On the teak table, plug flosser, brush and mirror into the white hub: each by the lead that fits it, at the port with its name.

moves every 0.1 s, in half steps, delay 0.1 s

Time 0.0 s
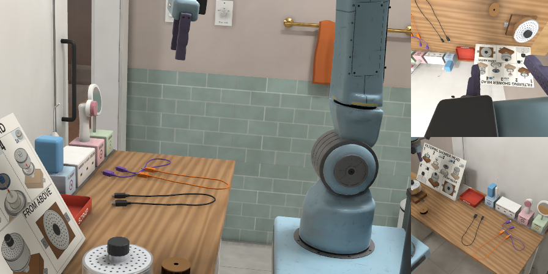C515 R484531512491599506515507401072e568482526

hold
B500497500
B500488500
B500477500
B500465499
B500455499
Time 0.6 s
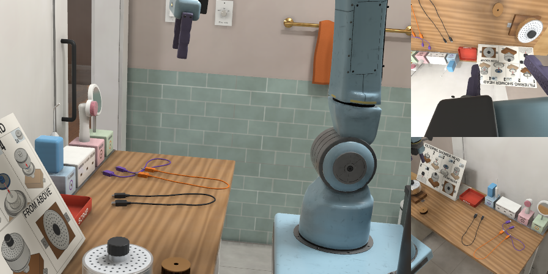C515 R485531520491599506515507401072e569482535

B501447499
B501443500
B500438500
B500437499
B500437499
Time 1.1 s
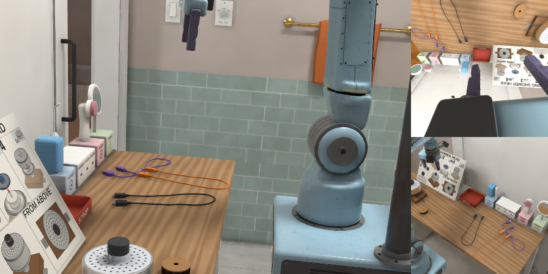C515 R488530549491599506515507401072e572482560

B501441499
B501447499
B500454499
B500461500
B500473500
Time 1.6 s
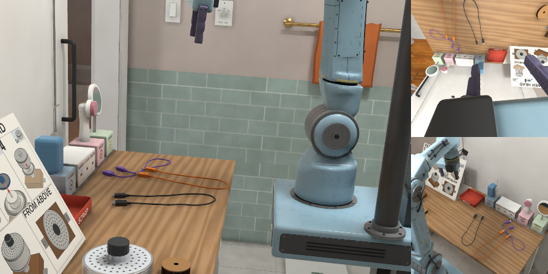C515 R492530581491599506515507401072e576482595

B500484500
hold
hold
hold
hold
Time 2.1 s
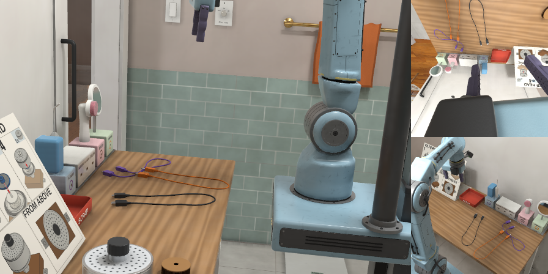C515 R492531584491599506515507401072e576482598

hold
hold
R502504504501490498500
R502510508500478496500
R503520514501464494500
R508526519502452492500
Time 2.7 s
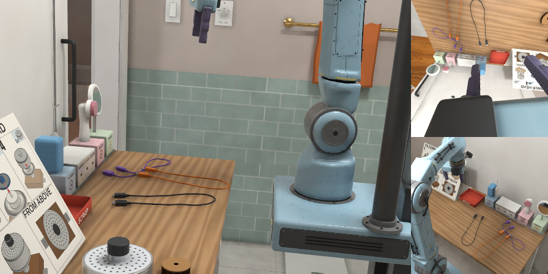C515 R492532585492600506523507403072e576482599

R509532524503440490500
R510536530504430489500
R509540531507426488500
R509538531509424489500
R507538530511424490500
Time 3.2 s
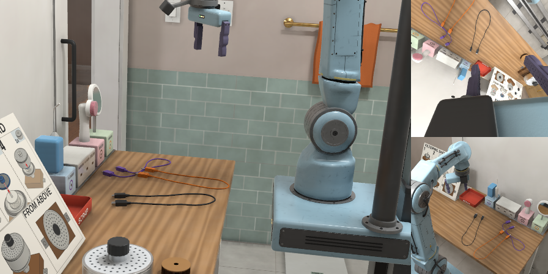C515 R495542593499600508578506437072e577482599

R506538532512426491500
R508538533513426494500
R507536530514426497500
R507536530513426498500
R505538531513426501500
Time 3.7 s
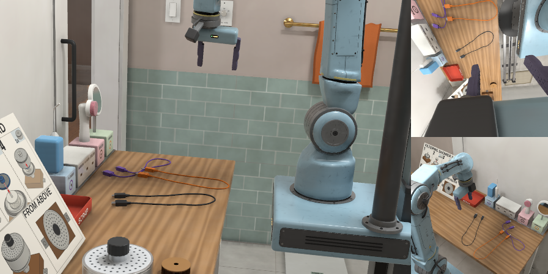C515 R497552602495598518600504505072e579482600

R505538531512426503500
R506536529514426504500
R504536528513426506500
R504536528512426507500
R504536528511426509500
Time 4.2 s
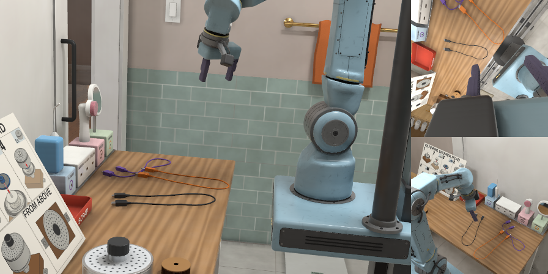C515 R498562609480596521577502564072e585483600

R505536526508426510500
R505532522505436510500
R503526518505446510500
R503520514502460508500
R502514508501474505500
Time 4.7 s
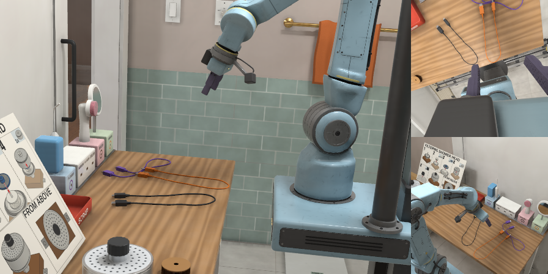C515 R500571616460591508519500598072e590483605

R501508505501484503500
hold
R500500500500498500500
hold
hold
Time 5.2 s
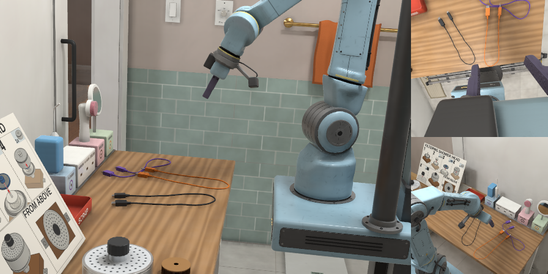C515 R500573617458591504509500600072e590483606

hold
hold
R491512507500502500460
R482526515500502500460
R466542522500504500460
R458552526500506500464
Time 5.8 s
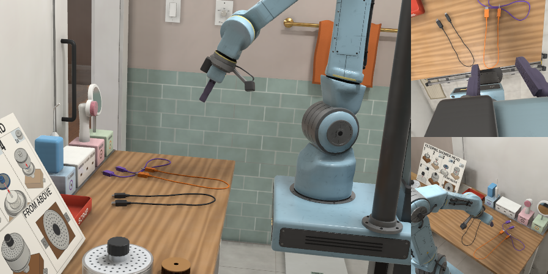C515 R496578620458591504511500599045e581483605

R457554528500508500500
R459552529502508501500
R461550530502508501500
R458554531502508501500
R457556533499508502500
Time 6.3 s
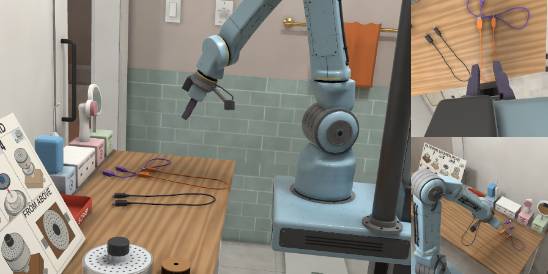C515 R484593628458591508518500598022e555485602

R455558531499508502500
R455558531500508500500
R456556530502508501500
R457556528501506503500
R461556526499506502500
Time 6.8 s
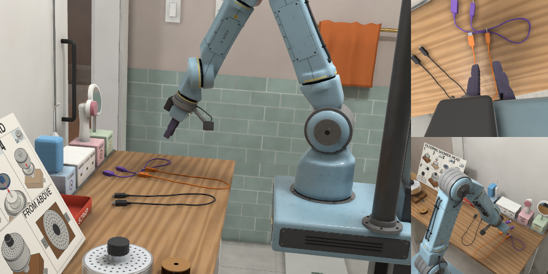C515 R474607636459590511524499597022e539492614

R462558524499506502500e450546575
R465562519e450550568
R471562513502502501500e455552566
R483550509
R492534502
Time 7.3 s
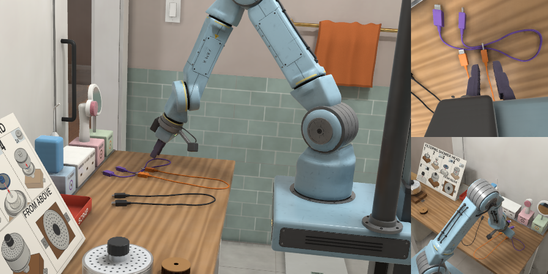C515 R465625641459590512528500596022e524507637

R497516501
hold
hold
R501500498
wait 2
R500502500
R496510500497502501500
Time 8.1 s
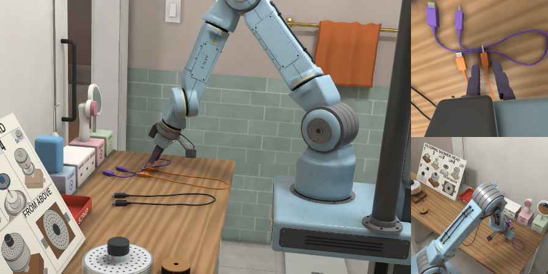C515 R465627641458590513528500596022e523509640

R492518502
R493522503
R496522502
R496516502
R497510501
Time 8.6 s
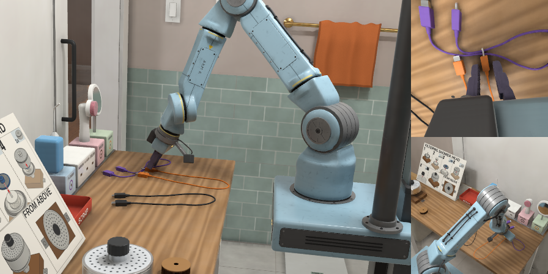C515 R463632642458590512529501596022e521513644

hold
R502502501
hold
R500500500500500500478
hold
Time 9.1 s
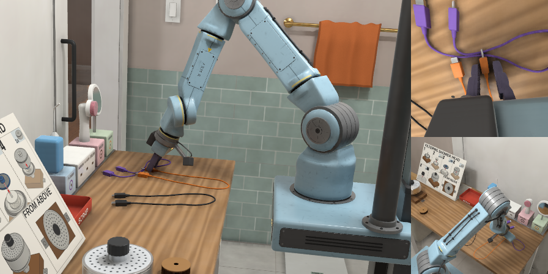C515 R463633642458590512529501596022e520514645

hold
hold
hold
hold
R505494499
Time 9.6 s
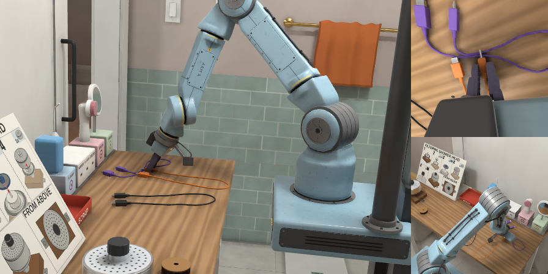C515 R463633642458590512529501596012e520514645

R513482498
R512464503
R502448513500496500500
R481448531501492498500
R460466555500490500500
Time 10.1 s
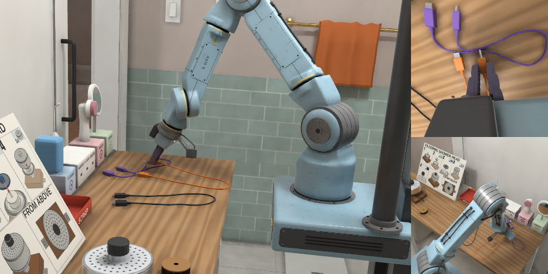C515 R464624644458590511527501596012e525506637

R445486572500488500500
R443496580500488500500
R441500574500490500500
R442502577500490500500
R442508570500490500500
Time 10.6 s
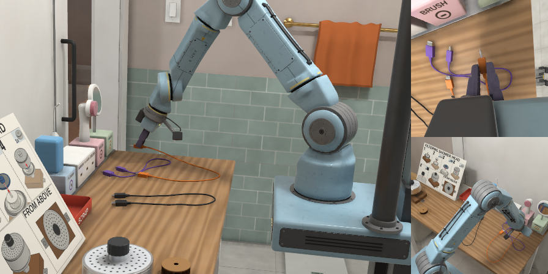C515 R450621663457590506516501599012e516513636

R447516557502492501500
R458520535502494501500
R470520519
R482514506
R493506500
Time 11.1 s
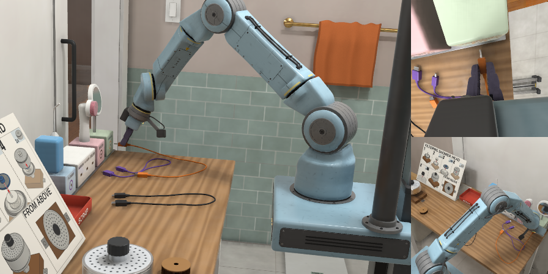C515 R439625675457590504510500599012e509522640

hold
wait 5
R498500499
R497500501
R495500501
R493500500
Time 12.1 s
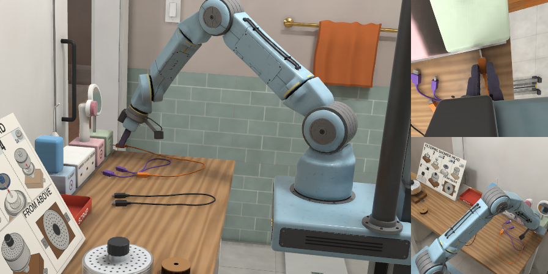C515 R438626675457590504511500599012e508523640

R491500499
R488500500
R487500502
R487500502
R486500501
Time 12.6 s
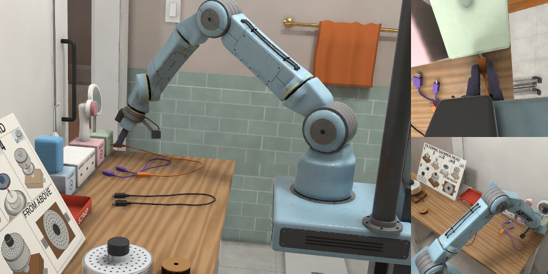C515 R436626675457590504511500599012e507524640

R487500502
R485500502
R483500501
R481500500
R483500501
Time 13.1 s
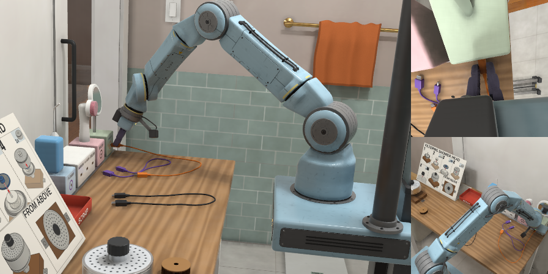C515 R433626675458591504511500599012e505526638

R483500501
R478500501
R497502501500500500500
R498502499501500503500
hold
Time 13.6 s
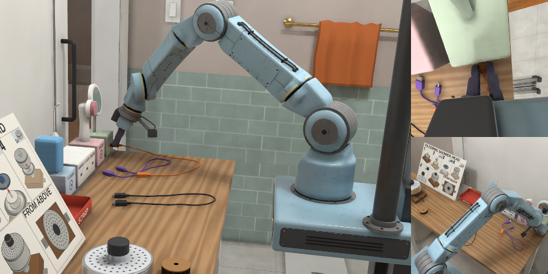C515 R433626675459591504511500599012e505525638

hold
hold
hold
R499500497499498502500
R501500498
R502500497
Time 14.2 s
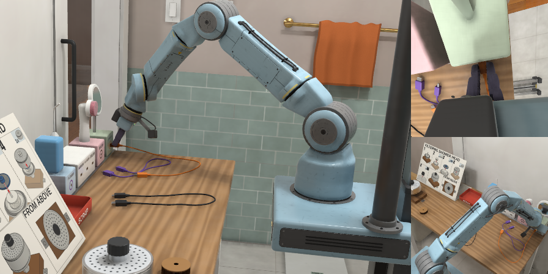C515 R433626675457590504511501599012e506525639

hold
hold
R500500500500500500500
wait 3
R500500500500500500510
R500500500500500500509
hold
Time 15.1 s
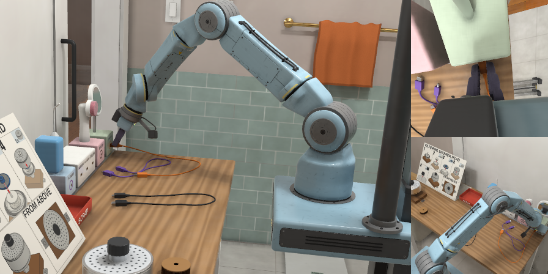C515 R433626675457590504511500599020e506525639

hold
R501498498
R502496497
R505486496
R509470496
R514456485500504500506
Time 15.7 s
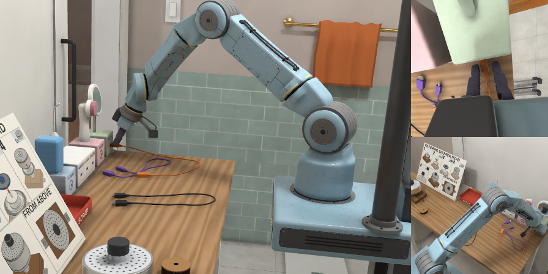C515 R434624675457590504511500599021e507522638

R515456460500512500500
R512464430500520500500
R510484410499526497500
R506498401499528497500
R503502394501528498500
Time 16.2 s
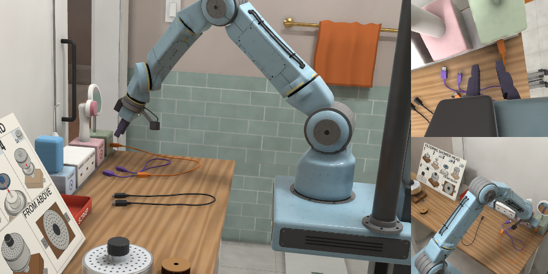C515 R437616658459590511527501596027e508513618

R505504395501528498500
R505506398500526500500
R504516409500526500500
R499538432499524497500
R493552454499518497500
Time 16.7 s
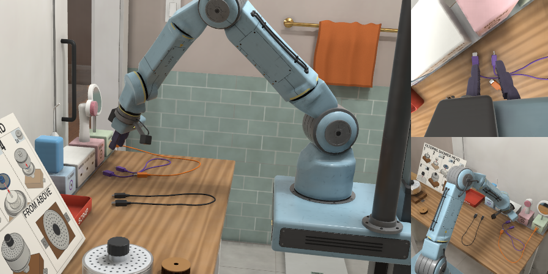C515 R438617633462590520549501587027e506513593

R494548480501512498500
R496534495
R499518502
hold
hold
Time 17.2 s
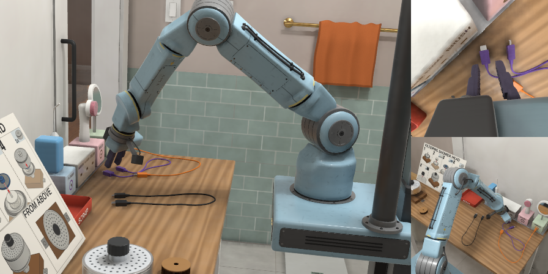C515 R436627628466591524557500582027e500521585

hold
hold
R493510503
R489520507
R489524507
R493522503499500502500
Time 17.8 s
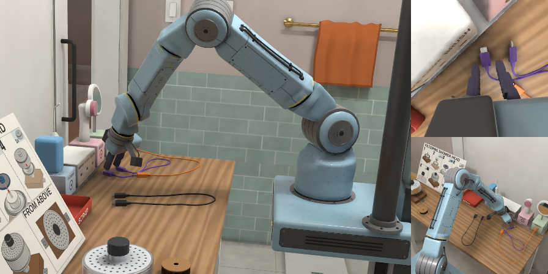C515 R435630628466591524557500582027e498524587

R497518501
R499512502
R500506500
hold
hold
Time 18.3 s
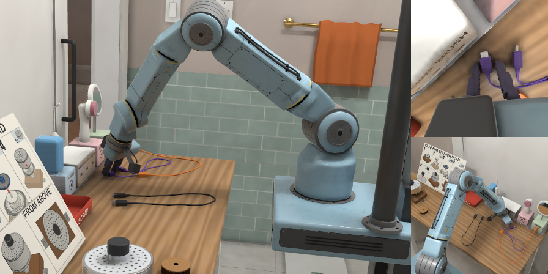C515 R434634629465591523557501582027e497525589

R500500500500500500473
hold
hold
hold
hold
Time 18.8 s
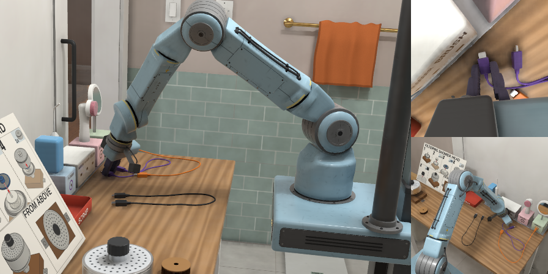C515 R434634629465591523557501582017e497525589

hold
R500498500
R501484498500494500500
R500470496500488500500
R500462488500478500500
R500464477500468500500
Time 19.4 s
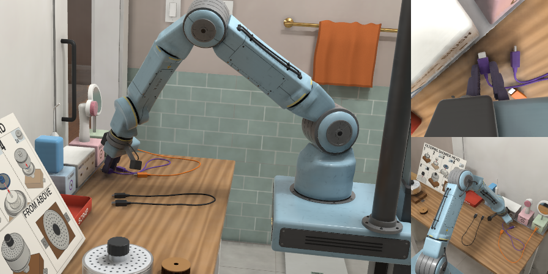C515 R434629628464591521551500586017e500521591

R502472469500464500500
R503486460500464500500
R499498455500464500500
R493504458500466500500
R484512472500476500500
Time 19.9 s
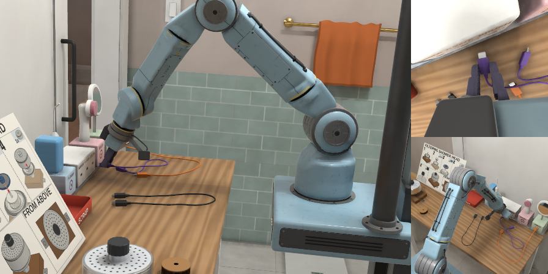C515 R434625618459591508520500598017e504515600

R479514485500486500500
R485510493
hold
hold
hold
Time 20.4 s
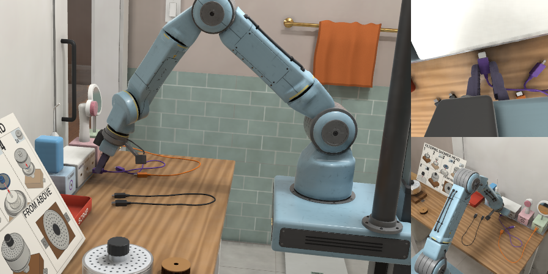C515 R431627615458591505511500599017e502517601

hold
R499498502
R498498503
R498496503
R495496504
R492498502
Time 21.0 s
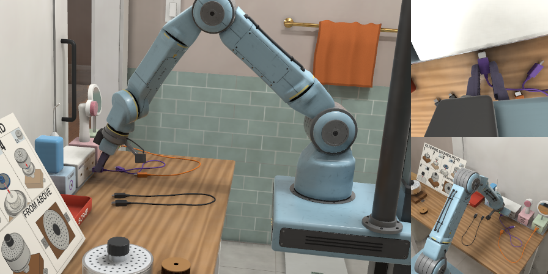C515 R430626616458591505511500599017e503517601

R492500502
R490500501
R490500501
R488500500
R487500502
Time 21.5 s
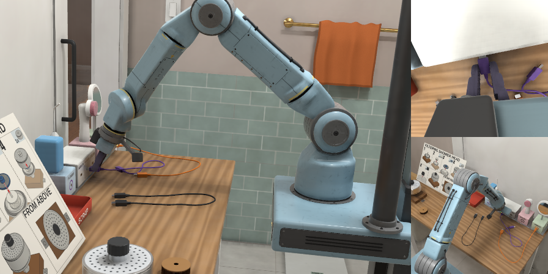C515 R428626616459591504511500599017e501518600

R485500502
R485500502
R482500503
R479500504
R479500504
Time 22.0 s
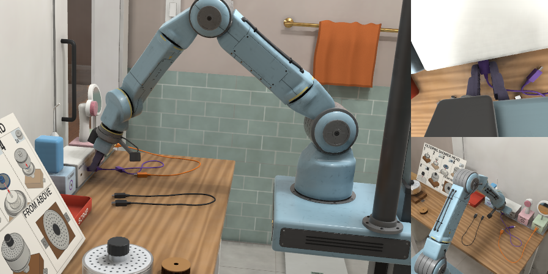C515 R427626616460591505511500599017e500519599

R500500500500500500500
R499500502501500503500
hold
hold
hold
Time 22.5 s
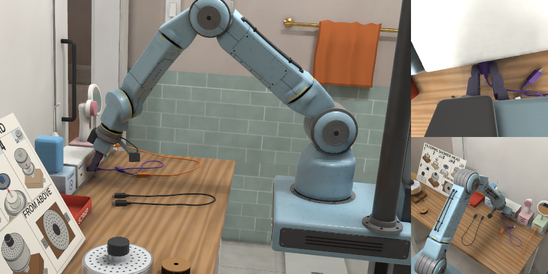C515 R427626616459591504511500599017e501519600

hold
R502500501
R503500502
hold
R504500500500500500500
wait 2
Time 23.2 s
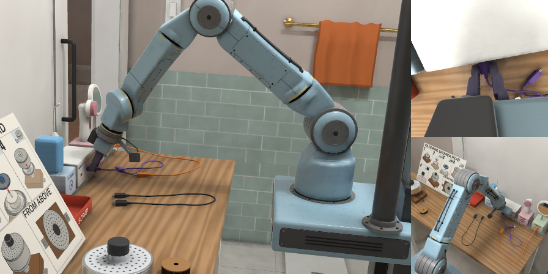C515 R427626616458591504511500599017e501519601

R500500500500500500500
hold
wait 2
R500500500500500500510
R500500500500500500509
hold
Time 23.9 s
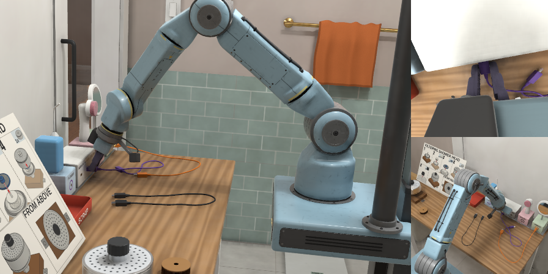C515 R427626616458591504511500599019e501519601

hold
hold
R503496499
R504492498
R507478497
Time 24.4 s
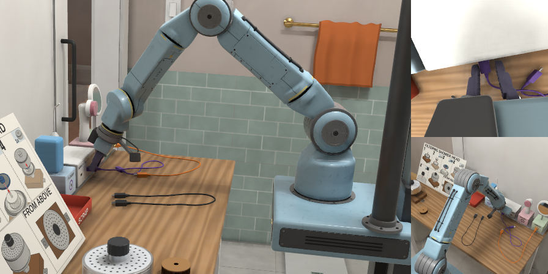C515 R427626616458591504511500599026e502518601

R511464497501502498496
R521460508500514500500
R528468524500526500500
R529480536500534500500
R529492541500536500500
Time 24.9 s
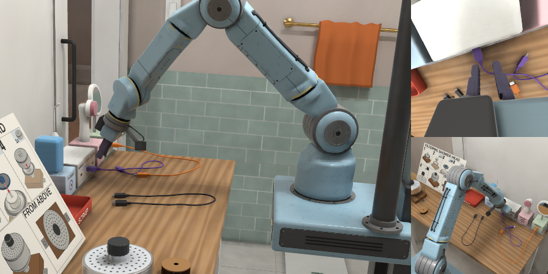C515 R432617619459591510524500597022e506513595

R527500544500536500500
R528504547501536498500
R527508544501536498500
R525514543500538500500
R520524540502538501500
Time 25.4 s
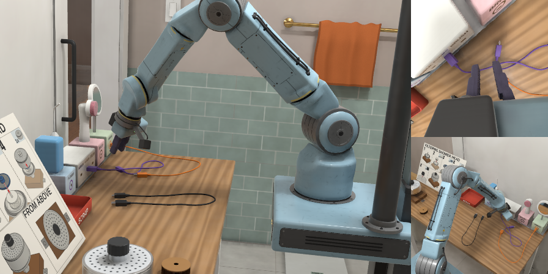C515 R441619632466591524559500581022e506514587

R513534533503536499500
R505538522501526498500
R499536513500514500500
R499522509500506500500
hold
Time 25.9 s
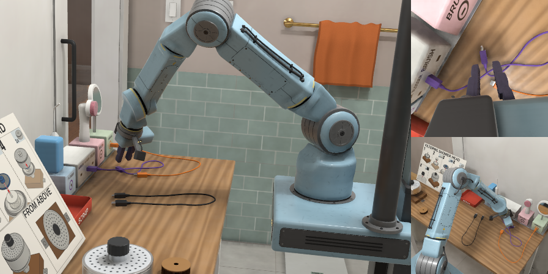C515 R442627638472591531574500567022e500523584

hold
hold
hold
R496510502
R491522507499498502500
R491528507
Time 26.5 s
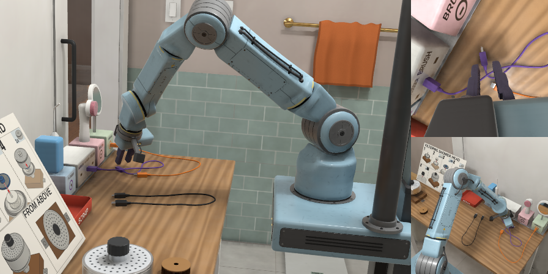C515 R442629638472591531574500567022e499523584

R496524507
R496518502
R499512502
R500506500
hold
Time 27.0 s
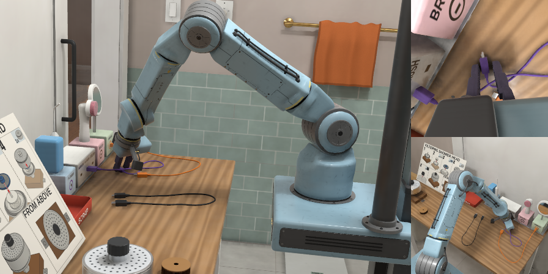C515 R441634639471591531573500568022e496526588

hold
R500500500500500500478
hold
hold
hold
hold
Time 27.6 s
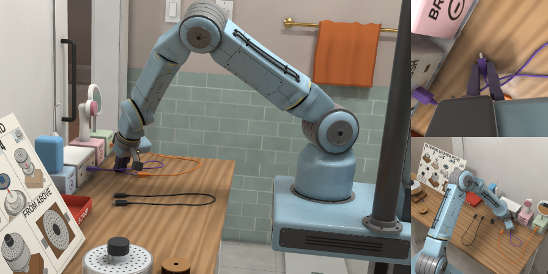C515 R441634639471591531573500568012e496526588

hold
R500496500
R500482500500498500500
R500460500500494500500
R500436493500484500500
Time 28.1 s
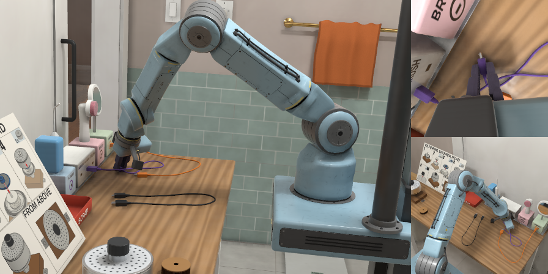C515 R441632639471591531573500568012e497525588

R497422477500476500500
R492442444500472500500
R486470410500470500500
R485490393500468500500
R485496388500468500500
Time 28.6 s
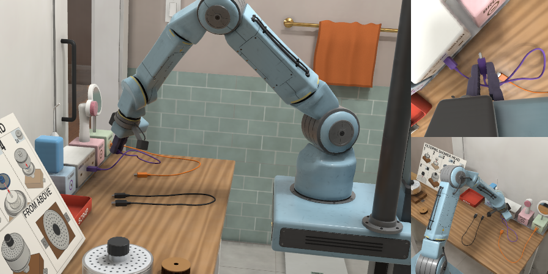C515 R438617625464591523554500584012e508513583

R484500390500468500500e515498460
R485502386500468500500e513502459
R487502390500468500500e512502465
R484504395500468500500
R476524416500472500500
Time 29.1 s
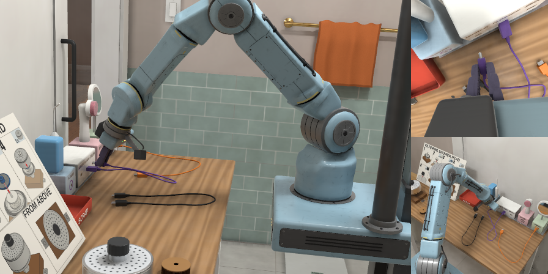C515 R434617594459591511526500597012e511514572

R472544441498476499500
R475546476497484501500
R483536494499492502500
R492520502
R497506501
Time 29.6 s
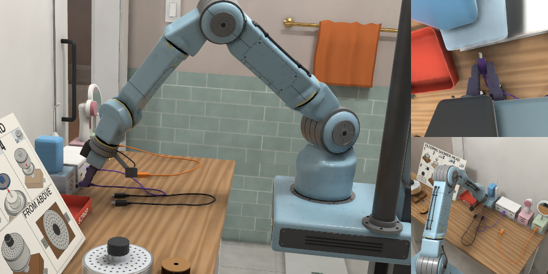C515 R428627584458591504511500599012e504520575

hold
hold
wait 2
R498498499
hold
R496498500
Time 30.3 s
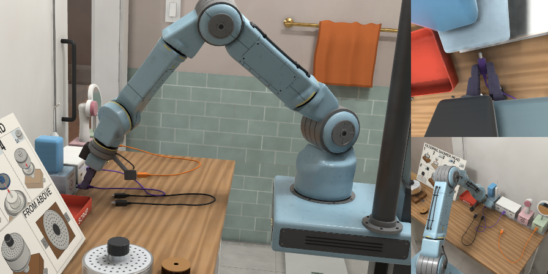C515 R428627584458590504511500599012e504520574

R492500502
R490500501
R490500501
R490500501
R487500502
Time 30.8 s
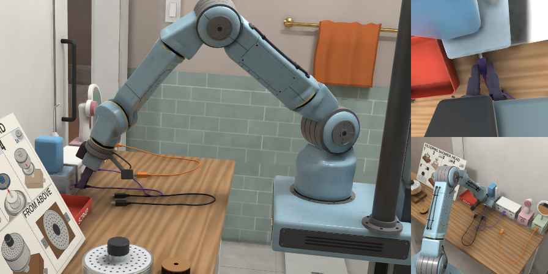C515 R426627584458591504511500599012e503521574

R486498501
R486500501
R484500500
R483500501
R480500502
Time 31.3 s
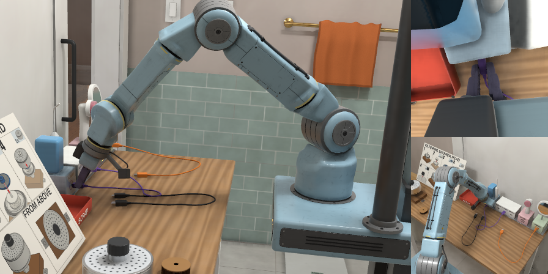C515 R424627584459591504511500599012e502523573

R483500501
R481500500
R497502501500500500500
R497500501
hold
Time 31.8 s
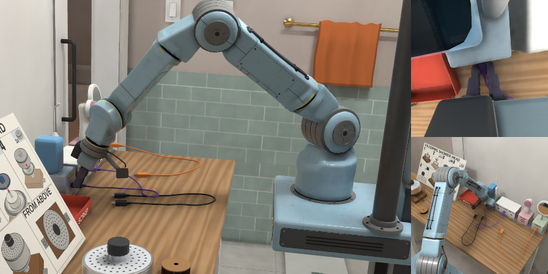C515 R423627584459591504511500599012e502523573

hold
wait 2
R497500501501498503500
R500500500
R503500499
hold
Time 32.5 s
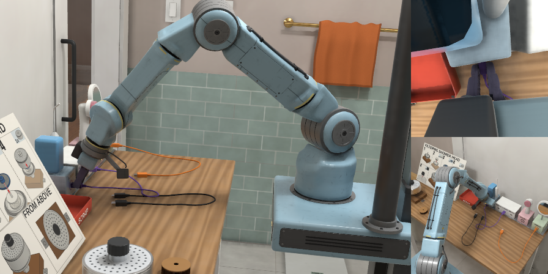C515 R423627584458591504510500599012e502523574

hold
R500500500
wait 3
R500500500500500500510
R500500500500500500509
hold
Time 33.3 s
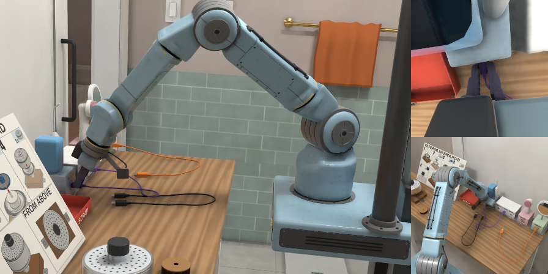C515 R423627584458591504510500599021e502523574

hold
R500498500
R502494497
R505486496
R510470495
R524460498500496500500
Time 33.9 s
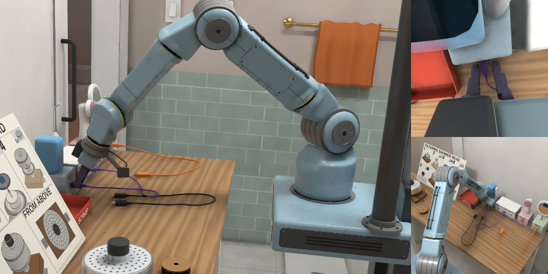C515 R424625584458591504510500599021e505521573

R553462504500488500500
R578474510500480500500
R595490513500476500500
R595510513500474500500
R575532510500476500500
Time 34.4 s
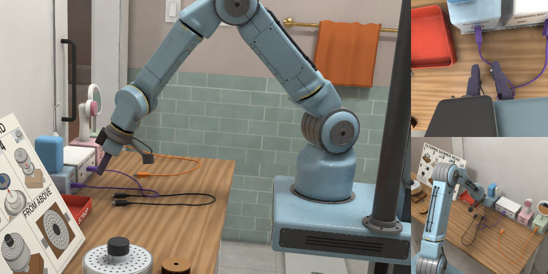C515 R440618585458591499497500600021e514508583

R550544507500480500500
R521542501498488499500
R505530499
hold
R500504500
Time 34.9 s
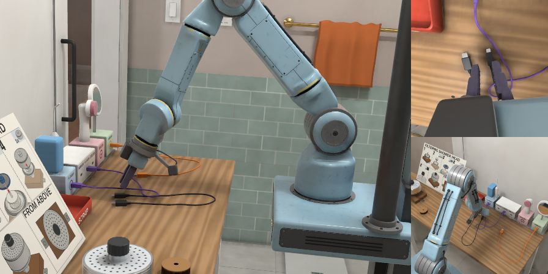C515 R452627586458591492483500598021e511509600

hold
hold
hold
R496508502500498500500
R492516505500496500500
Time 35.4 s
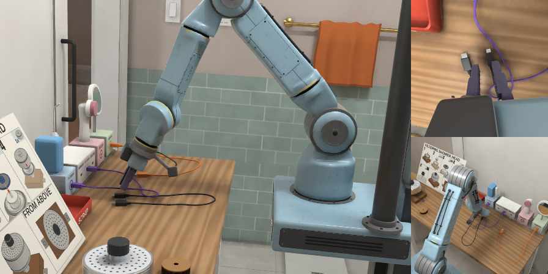C515 R452627586458591492483500598021e511509600

R492516505
R496510502
R500506504
R499502509
R498500511
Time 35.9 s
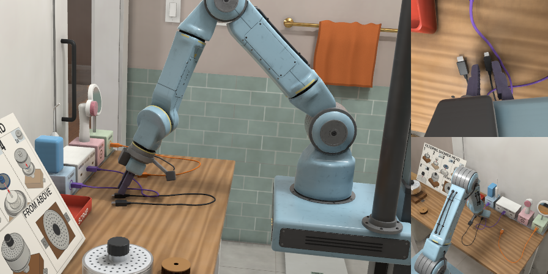C515 R450631587458591492481500598021e508512602

R499500506
R498506503
R500510500
R500512500
R500512500
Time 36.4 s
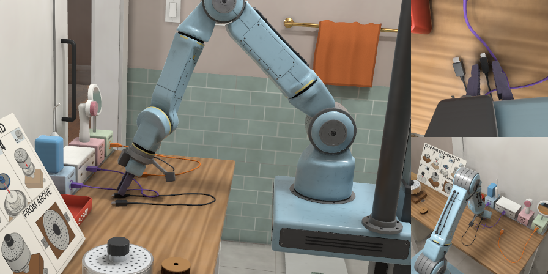C515 R450632589458591492481500598021e506513604

hold
hold
hold
R500500500500500500479
hold
hold
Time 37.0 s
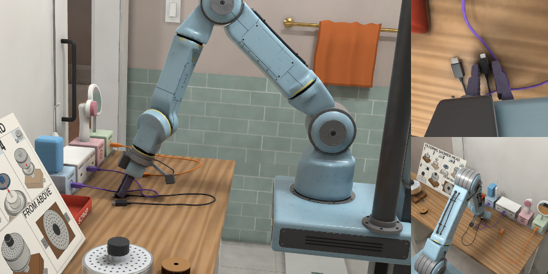C515 R450633589458591492481500598017e506514604

hold
hold
hold
R501492498
R501476494500504500500
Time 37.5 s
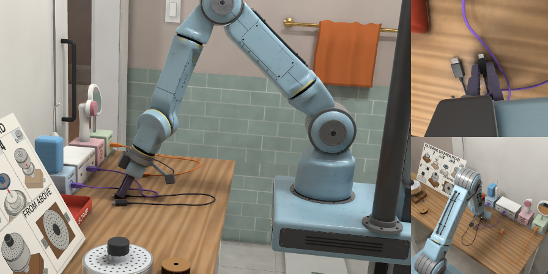C515 R450633589458591492481500598012e506514604

R500462488500512500500
R501452479501520498500
R503450476501524498500
R503448476502524501500
R501448482502524501500
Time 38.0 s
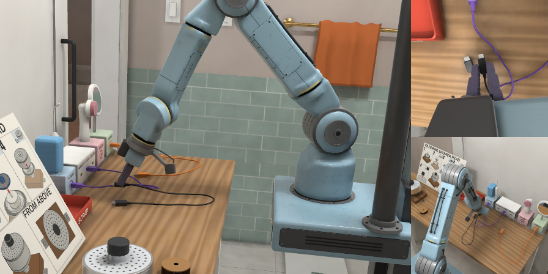C515 R451622584458591498496500600012e516505586

R498450496500522500500
R491464539500514500500e520488498
R484478581500508500500e496490553
R481492601
R482500599
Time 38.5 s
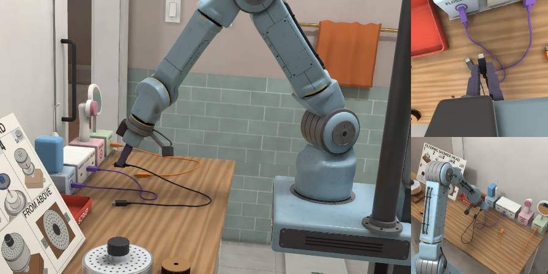C515 R449612591458591504510500599012e522502583

R483504602
R482504604
R483504602
R482504604
R481502601
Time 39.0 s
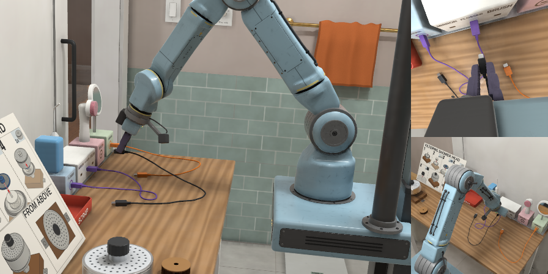C515 R444613622458591504511500599012e517504610

R480504600
R479514597
R474526585
R469546556
R469556528
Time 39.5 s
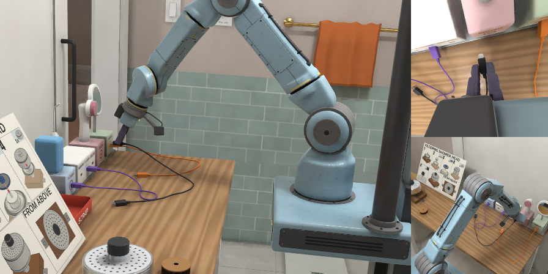C515 R438617647458591504510500599012e512513627

R475546511
R485530502
R493512500
R498504499
hold
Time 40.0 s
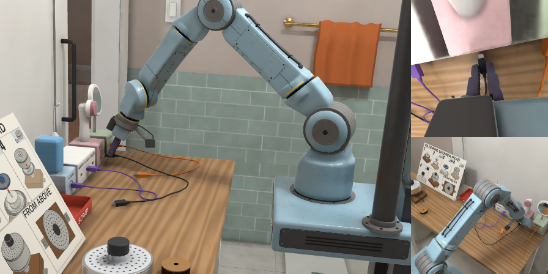C515 R434626650458591504511500599012e507519630

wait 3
R499500502
hold
R496500502
R495500501
R492500502
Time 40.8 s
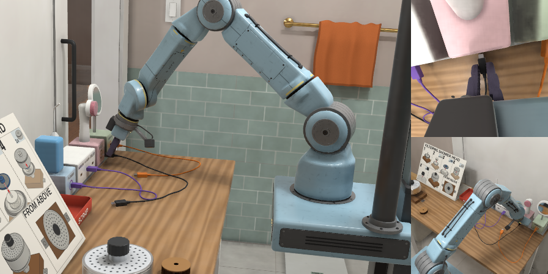C515 R433626650458591504511500599012e506519630

R492500502
R493500500
R491500499
R488500500
R486500501
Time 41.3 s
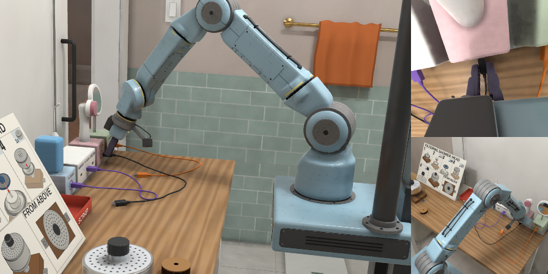C515 R432626650458591504511500599012e506520629

R484502500
R483502501
R481502500
R483502501
R480502502
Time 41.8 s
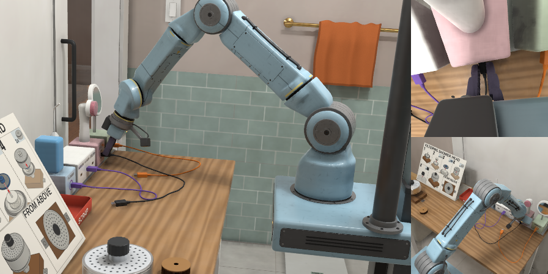C515 R430626650459591504511500599012e504521628

R497502501500500500500
R498502499501500503500
hold
hold
hold
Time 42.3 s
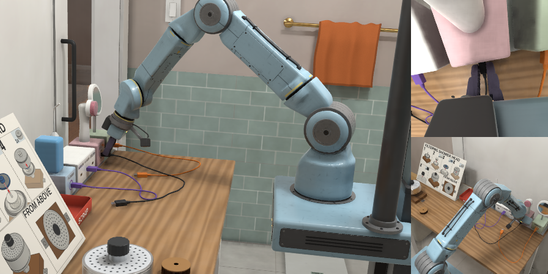C515 R430626650459591504511500599012e505521628

hold
R500500500502498501500
R501500498
hold
R503500499
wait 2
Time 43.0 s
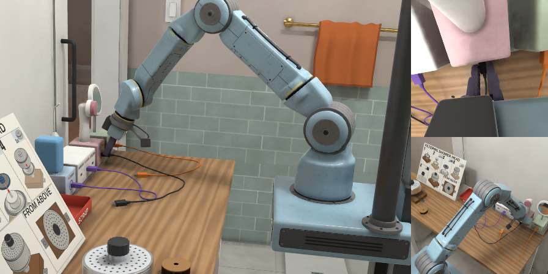C515 R430626650458591505511499599012e505520628

R501500498498500499510
R501500498498500499509
hold
R502500501
R503498499
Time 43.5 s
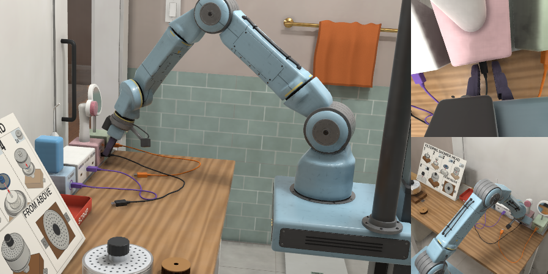C515 R431626650458591504511500599021e505520629

R502496497
R503484495
R507464497
R518450483500494500506
R528452454500488500500
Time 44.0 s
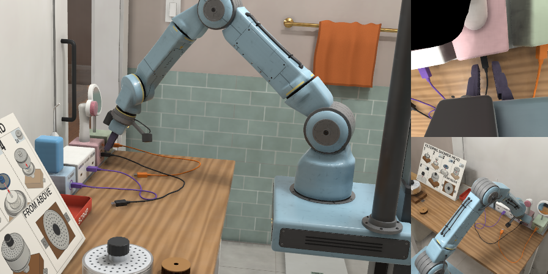C515 R433619648458591504509500600024e509515626

R535466426500484500500
R536486405500482500500
R536498398500480500500
R535502395498478499500
R538500394498478499500
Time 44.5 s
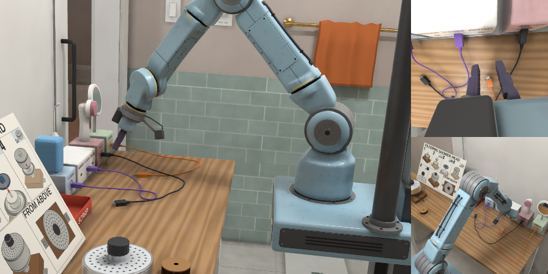C515 R442615623458591496491500600027e516506618

R537500396500480500500
R536500393500480500500
R536502393498478499500
R534502397498478499500
R536504393500480500500
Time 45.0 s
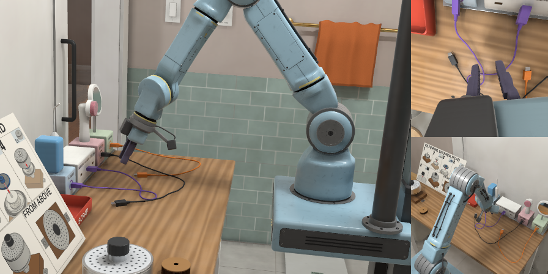C515 R451615594460591487472501596027e519502608

R529520405500480500500
R516544430500482500500
R505556456498488499500
R500548477498492499500
R499528495
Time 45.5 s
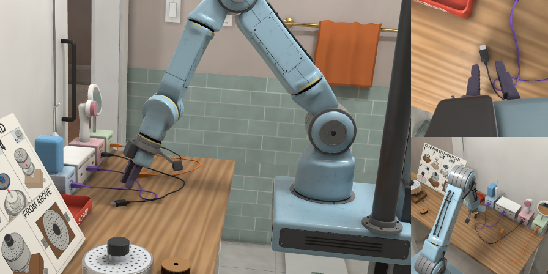C515 R455625577462591482459501591027e512508603

hold
R500502500
hold
hold
hold
R494512499502500501500
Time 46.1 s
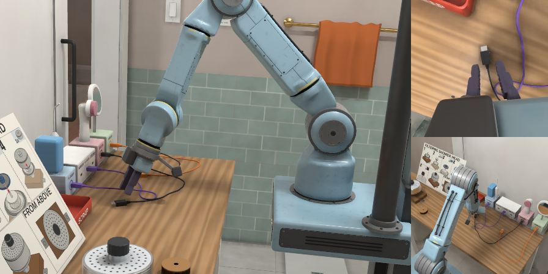C515 R455627577462591482458501591027e511509603

R490522497
R493528496
R494526499502500501500
R496520500
R498512499
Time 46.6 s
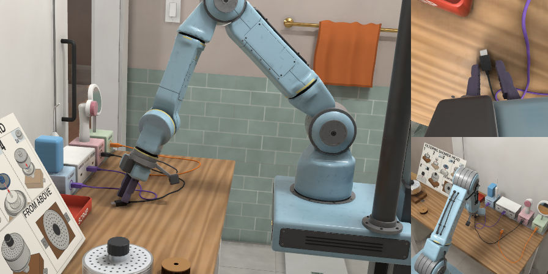C515 R453633577462591483458500591027e506514602

hold
R500502500
R500500500500500500473
hold
hold
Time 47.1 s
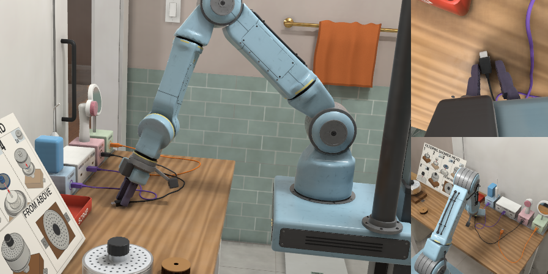C515 R453634577462591483458500591024e505514602

hold
R500498500
R500482500500502500500
R501462498500506500500
R504442498500518500500
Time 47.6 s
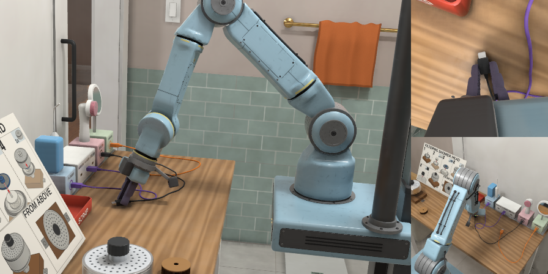C515 R453631577461591483459500591017e508511601

R501428503500528500500
R493432526500534500500
R484448553500536500500
R476472574500536500500
R474490582501536498500
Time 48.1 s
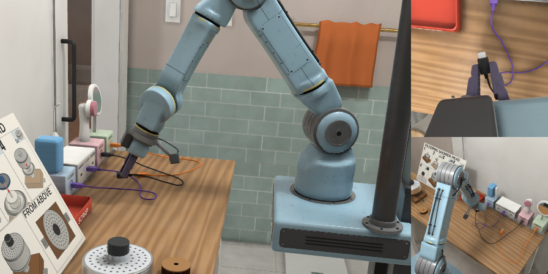C515 R451615584458591494487500599017e520502591

R471500590501534498500
R469500594500528500500
R469500598500518500500
R468500600e478514552
R466506599
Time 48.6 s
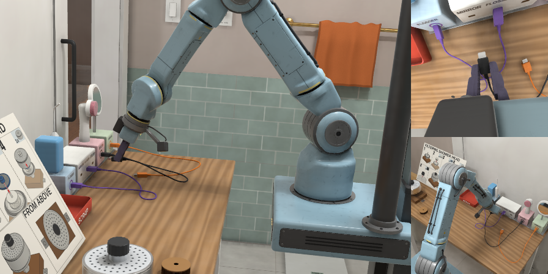C515 R445615607459591504510500599017e516504596

R462516589
R461536565
R462554536
R471550513
R482534503
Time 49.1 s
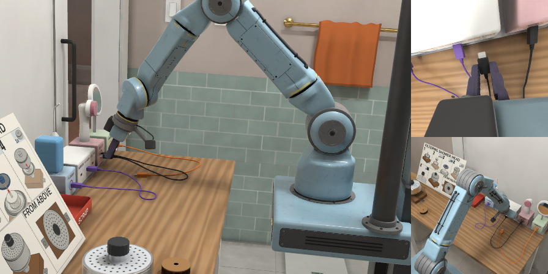C515 R435622627459591504511500599017e507513610

R491516499
hold
hold
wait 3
R499498502
R498498503501502498500
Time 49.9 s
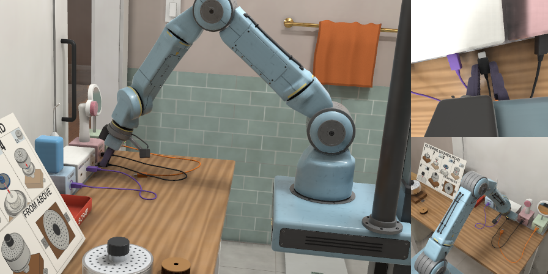C515 R432627628459591505511500599017e503517612

R496498502
R493500500
R490500501
R490500501
R490500501502500501500
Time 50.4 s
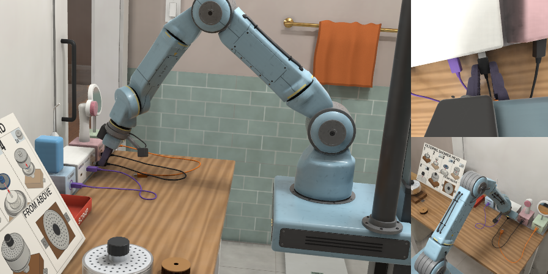C515 R431627628459591505512499599017e502518610

R489500503
R487500502
R486500501
R483500501
R483500501
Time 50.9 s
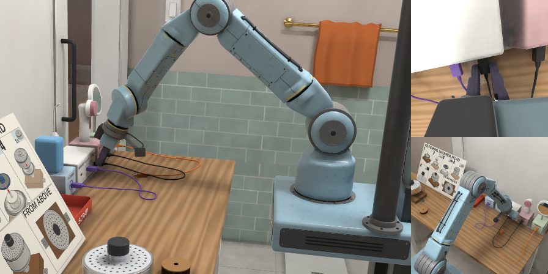C515 R429627628460591506512499599017e501519609

R483500501
R483500501
R480500502
R497502501500500500500
R497502501501500503500
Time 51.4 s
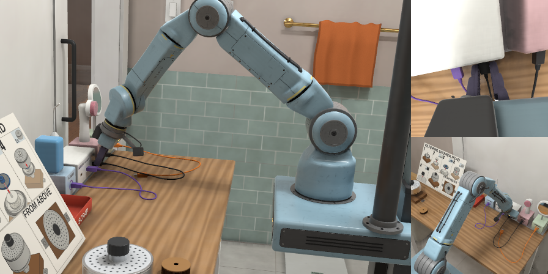C515 R428627629461592506512499599017e501520608

hold
hold
hold
hold
R500500500499500502500
R503500499
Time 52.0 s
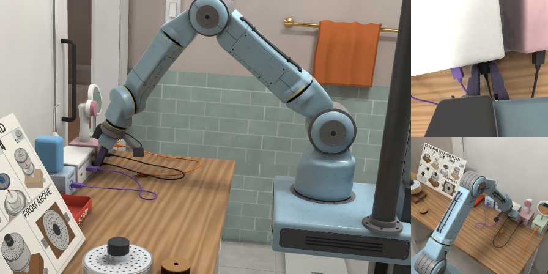C515 R428627629460591506512499599017e501519609

hold
hold
R503500499500500500510
R503500499500500500509
hold
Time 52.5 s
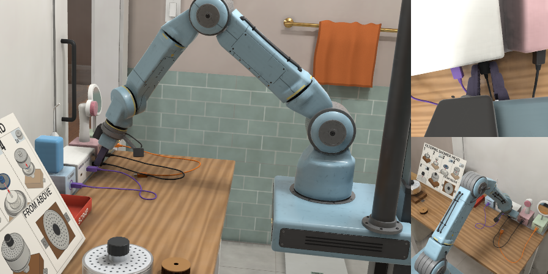C515 R428627628459591506512499599024e501519610

hold
R500498500
R501494498
R503484495
R508470495
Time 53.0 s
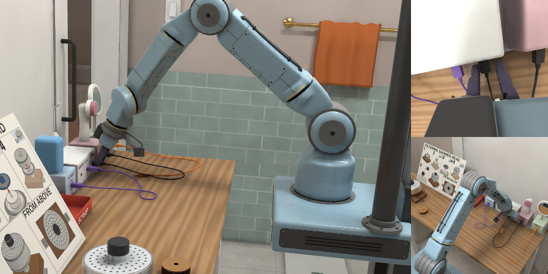C515 R429626628459591506512499599026e502519609

R523462497500496500500
R546460505500490500500
R571470510500484500500
R585486514500480500500
R591500515500480500500
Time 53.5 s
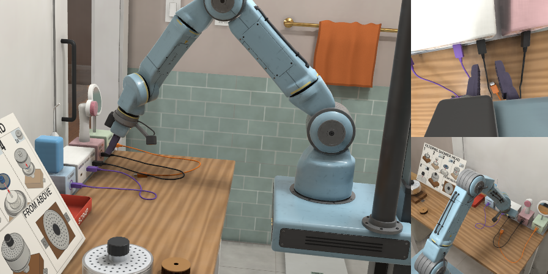C515 R441617629458591502503499600026e515507617

R590508517498480499500
R580518515498480499500
R557536511498482499500
R530546504498488499500
R511540502500494500500
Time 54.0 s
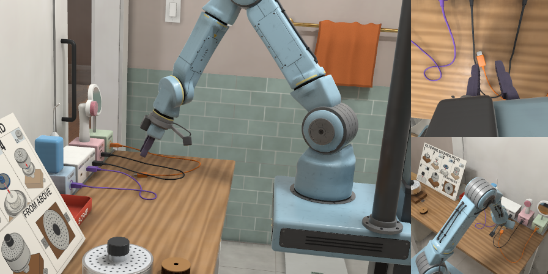C515 R461623632459591495486500599026e524507636

R500526500
R498512499
R500504500
hold
hold
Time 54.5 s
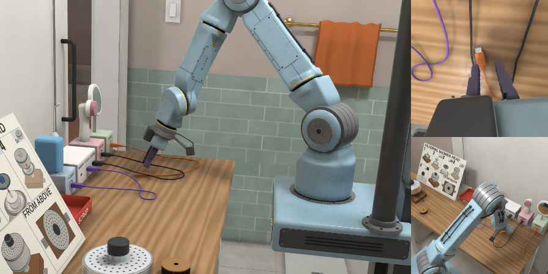C515 R461627632459591494484499599026e522509639

hold
R491506504498496499500
R484514507497494501500
R488516504
R497512498
R502506489
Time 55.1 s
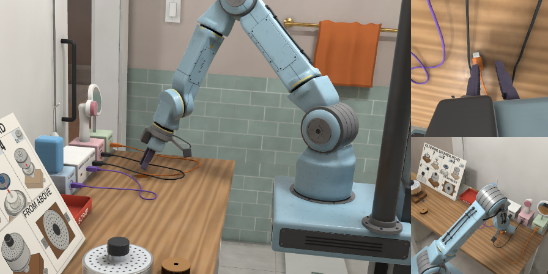C515 R459630633459591492482501598026e520513642

R505502484
R503500483
R501502487
R501506494
R501510498
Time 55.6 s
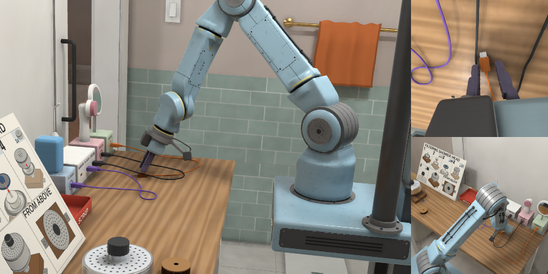C515 R459631630459591492482501598026e519512641

R500512500
R500512500
hold
R502502501
R502500501500500500474
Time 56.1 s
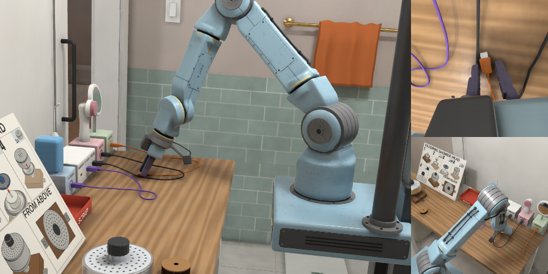C515 R460633629459591492482501598026e518514642

hold
hold
hold
hold
hold
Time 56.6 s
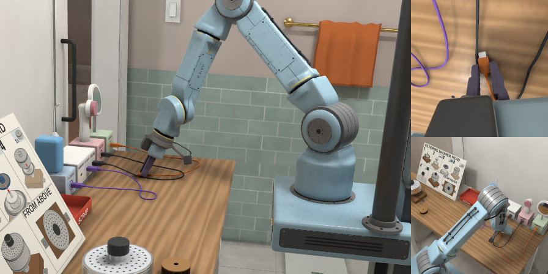C515 R460633629459591492482501598017e518514642

R499498502
R499484509
R499466513
R498442508500506500500
R491426495501510498500
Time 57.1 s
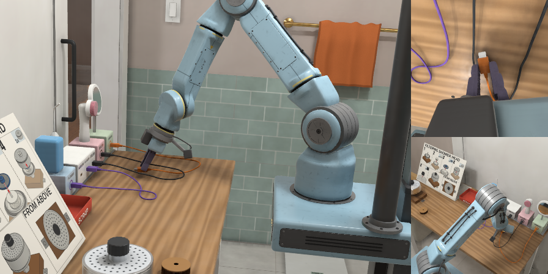C515 R460628631459591492483501598017e520512641

R473438467501512498500
R452464443500514500500
R437484430500516500500
R434492423500516500500e459512401
R434500423502516501500e461520406
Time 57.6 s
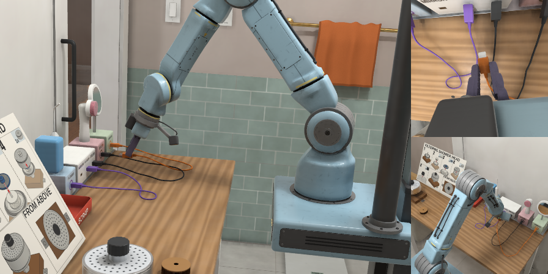C515 R447616617459591498497501600017e517505613

R432504424502516501500
R438520437500514500500
R446542458500514500500
R460548481500510500500
R476538493
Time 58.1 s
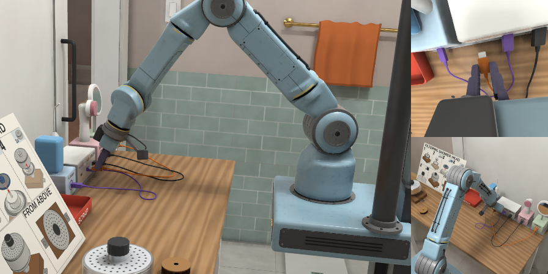C515 R431624603459591504510500600017e505515594

R490522501
R496510502500502500500
hold
hold
hold
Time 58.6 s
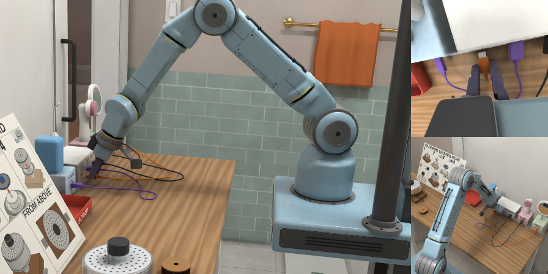C515 R429627603459591504511500599017e503517594

hold
R500498500
R499496502
R496496502
R493498503
R492500502
R490500501
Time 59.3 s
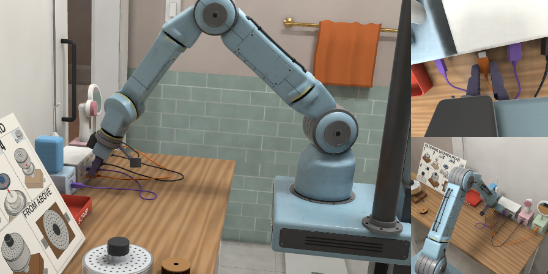C515 R428626603459591504511500599017e502518594

R490500501
R490500501
R488500500
R486500501
R483500501
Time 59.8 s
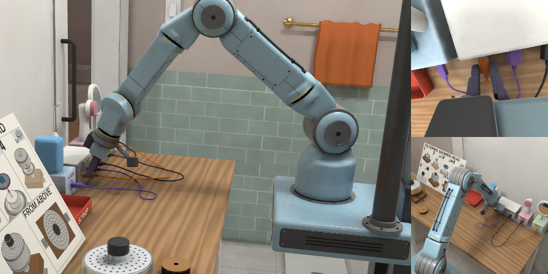C515 R427626604460591504511500599017e502519593

R483500501
R480500502
R485500502
R480500502
R478500501
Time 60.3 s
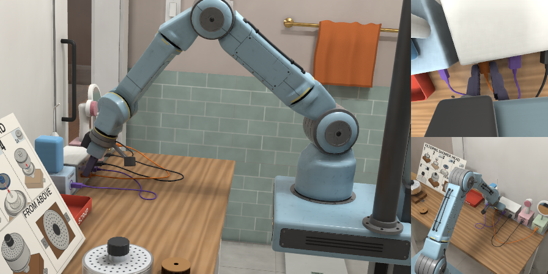C515 R426626604461592504511500599017e501520593

R497502501501500503500
R497500501
hold
R497500501
hold
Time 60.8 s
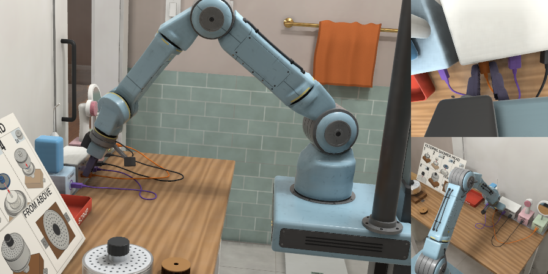C515 R426626604460592504511500599017e501519593

hold
R500500500501498503500
R503500499
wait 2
R503498499500500500510
R503498499500500500509
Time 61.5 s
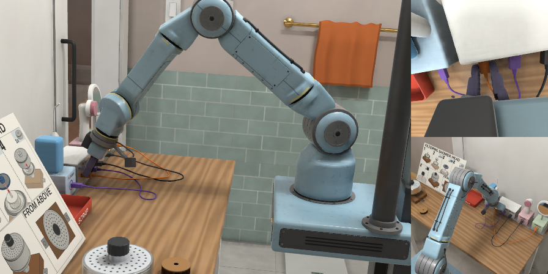C515 R426626604459591504510500599017e501519594

hold
hold
R500500500
R501496498
R503486495
R508472495
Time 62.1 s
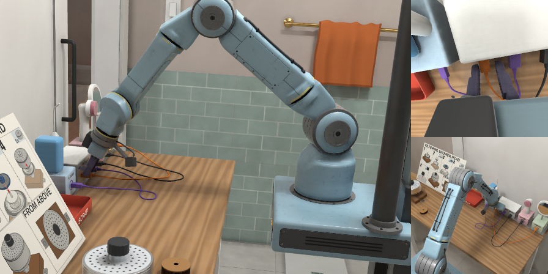C515 R426625603459591504510500599026e502518593

R521458496500500500540
R537444497500500500540
R550436498500500500540
R559434496500500500531
R565436497
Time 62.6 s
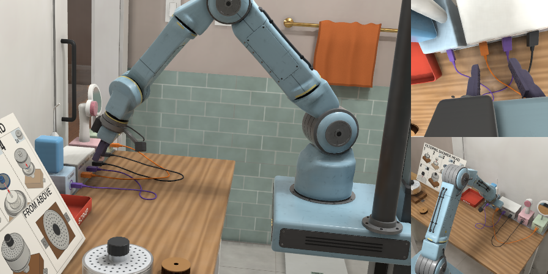C515 R435611602458591504510500599061e516505591

R566438495
R559442496
R549452497
R538464499
R526476499
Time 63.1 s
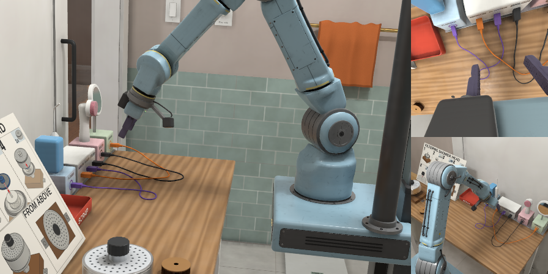C515 R451596601458591504510500599072e533494590

R513488498
R504496500
R500500500
hold
hold
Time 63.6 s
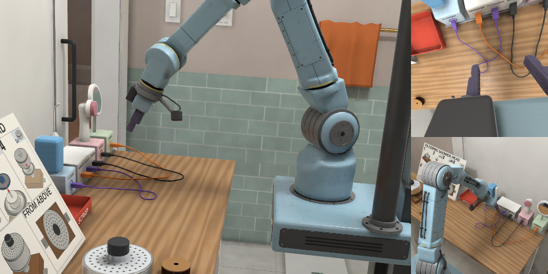C515 R453593601459591504510500599072e535493590

R500500500
hold
hold
hold
hold
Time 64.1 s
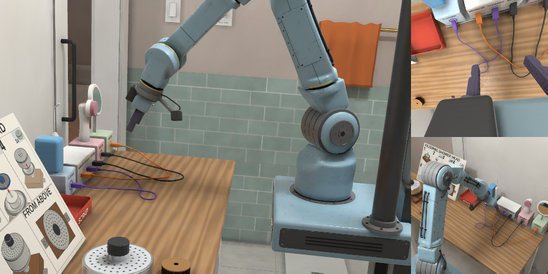C515 R453593601459591504510500599072e535493590

done
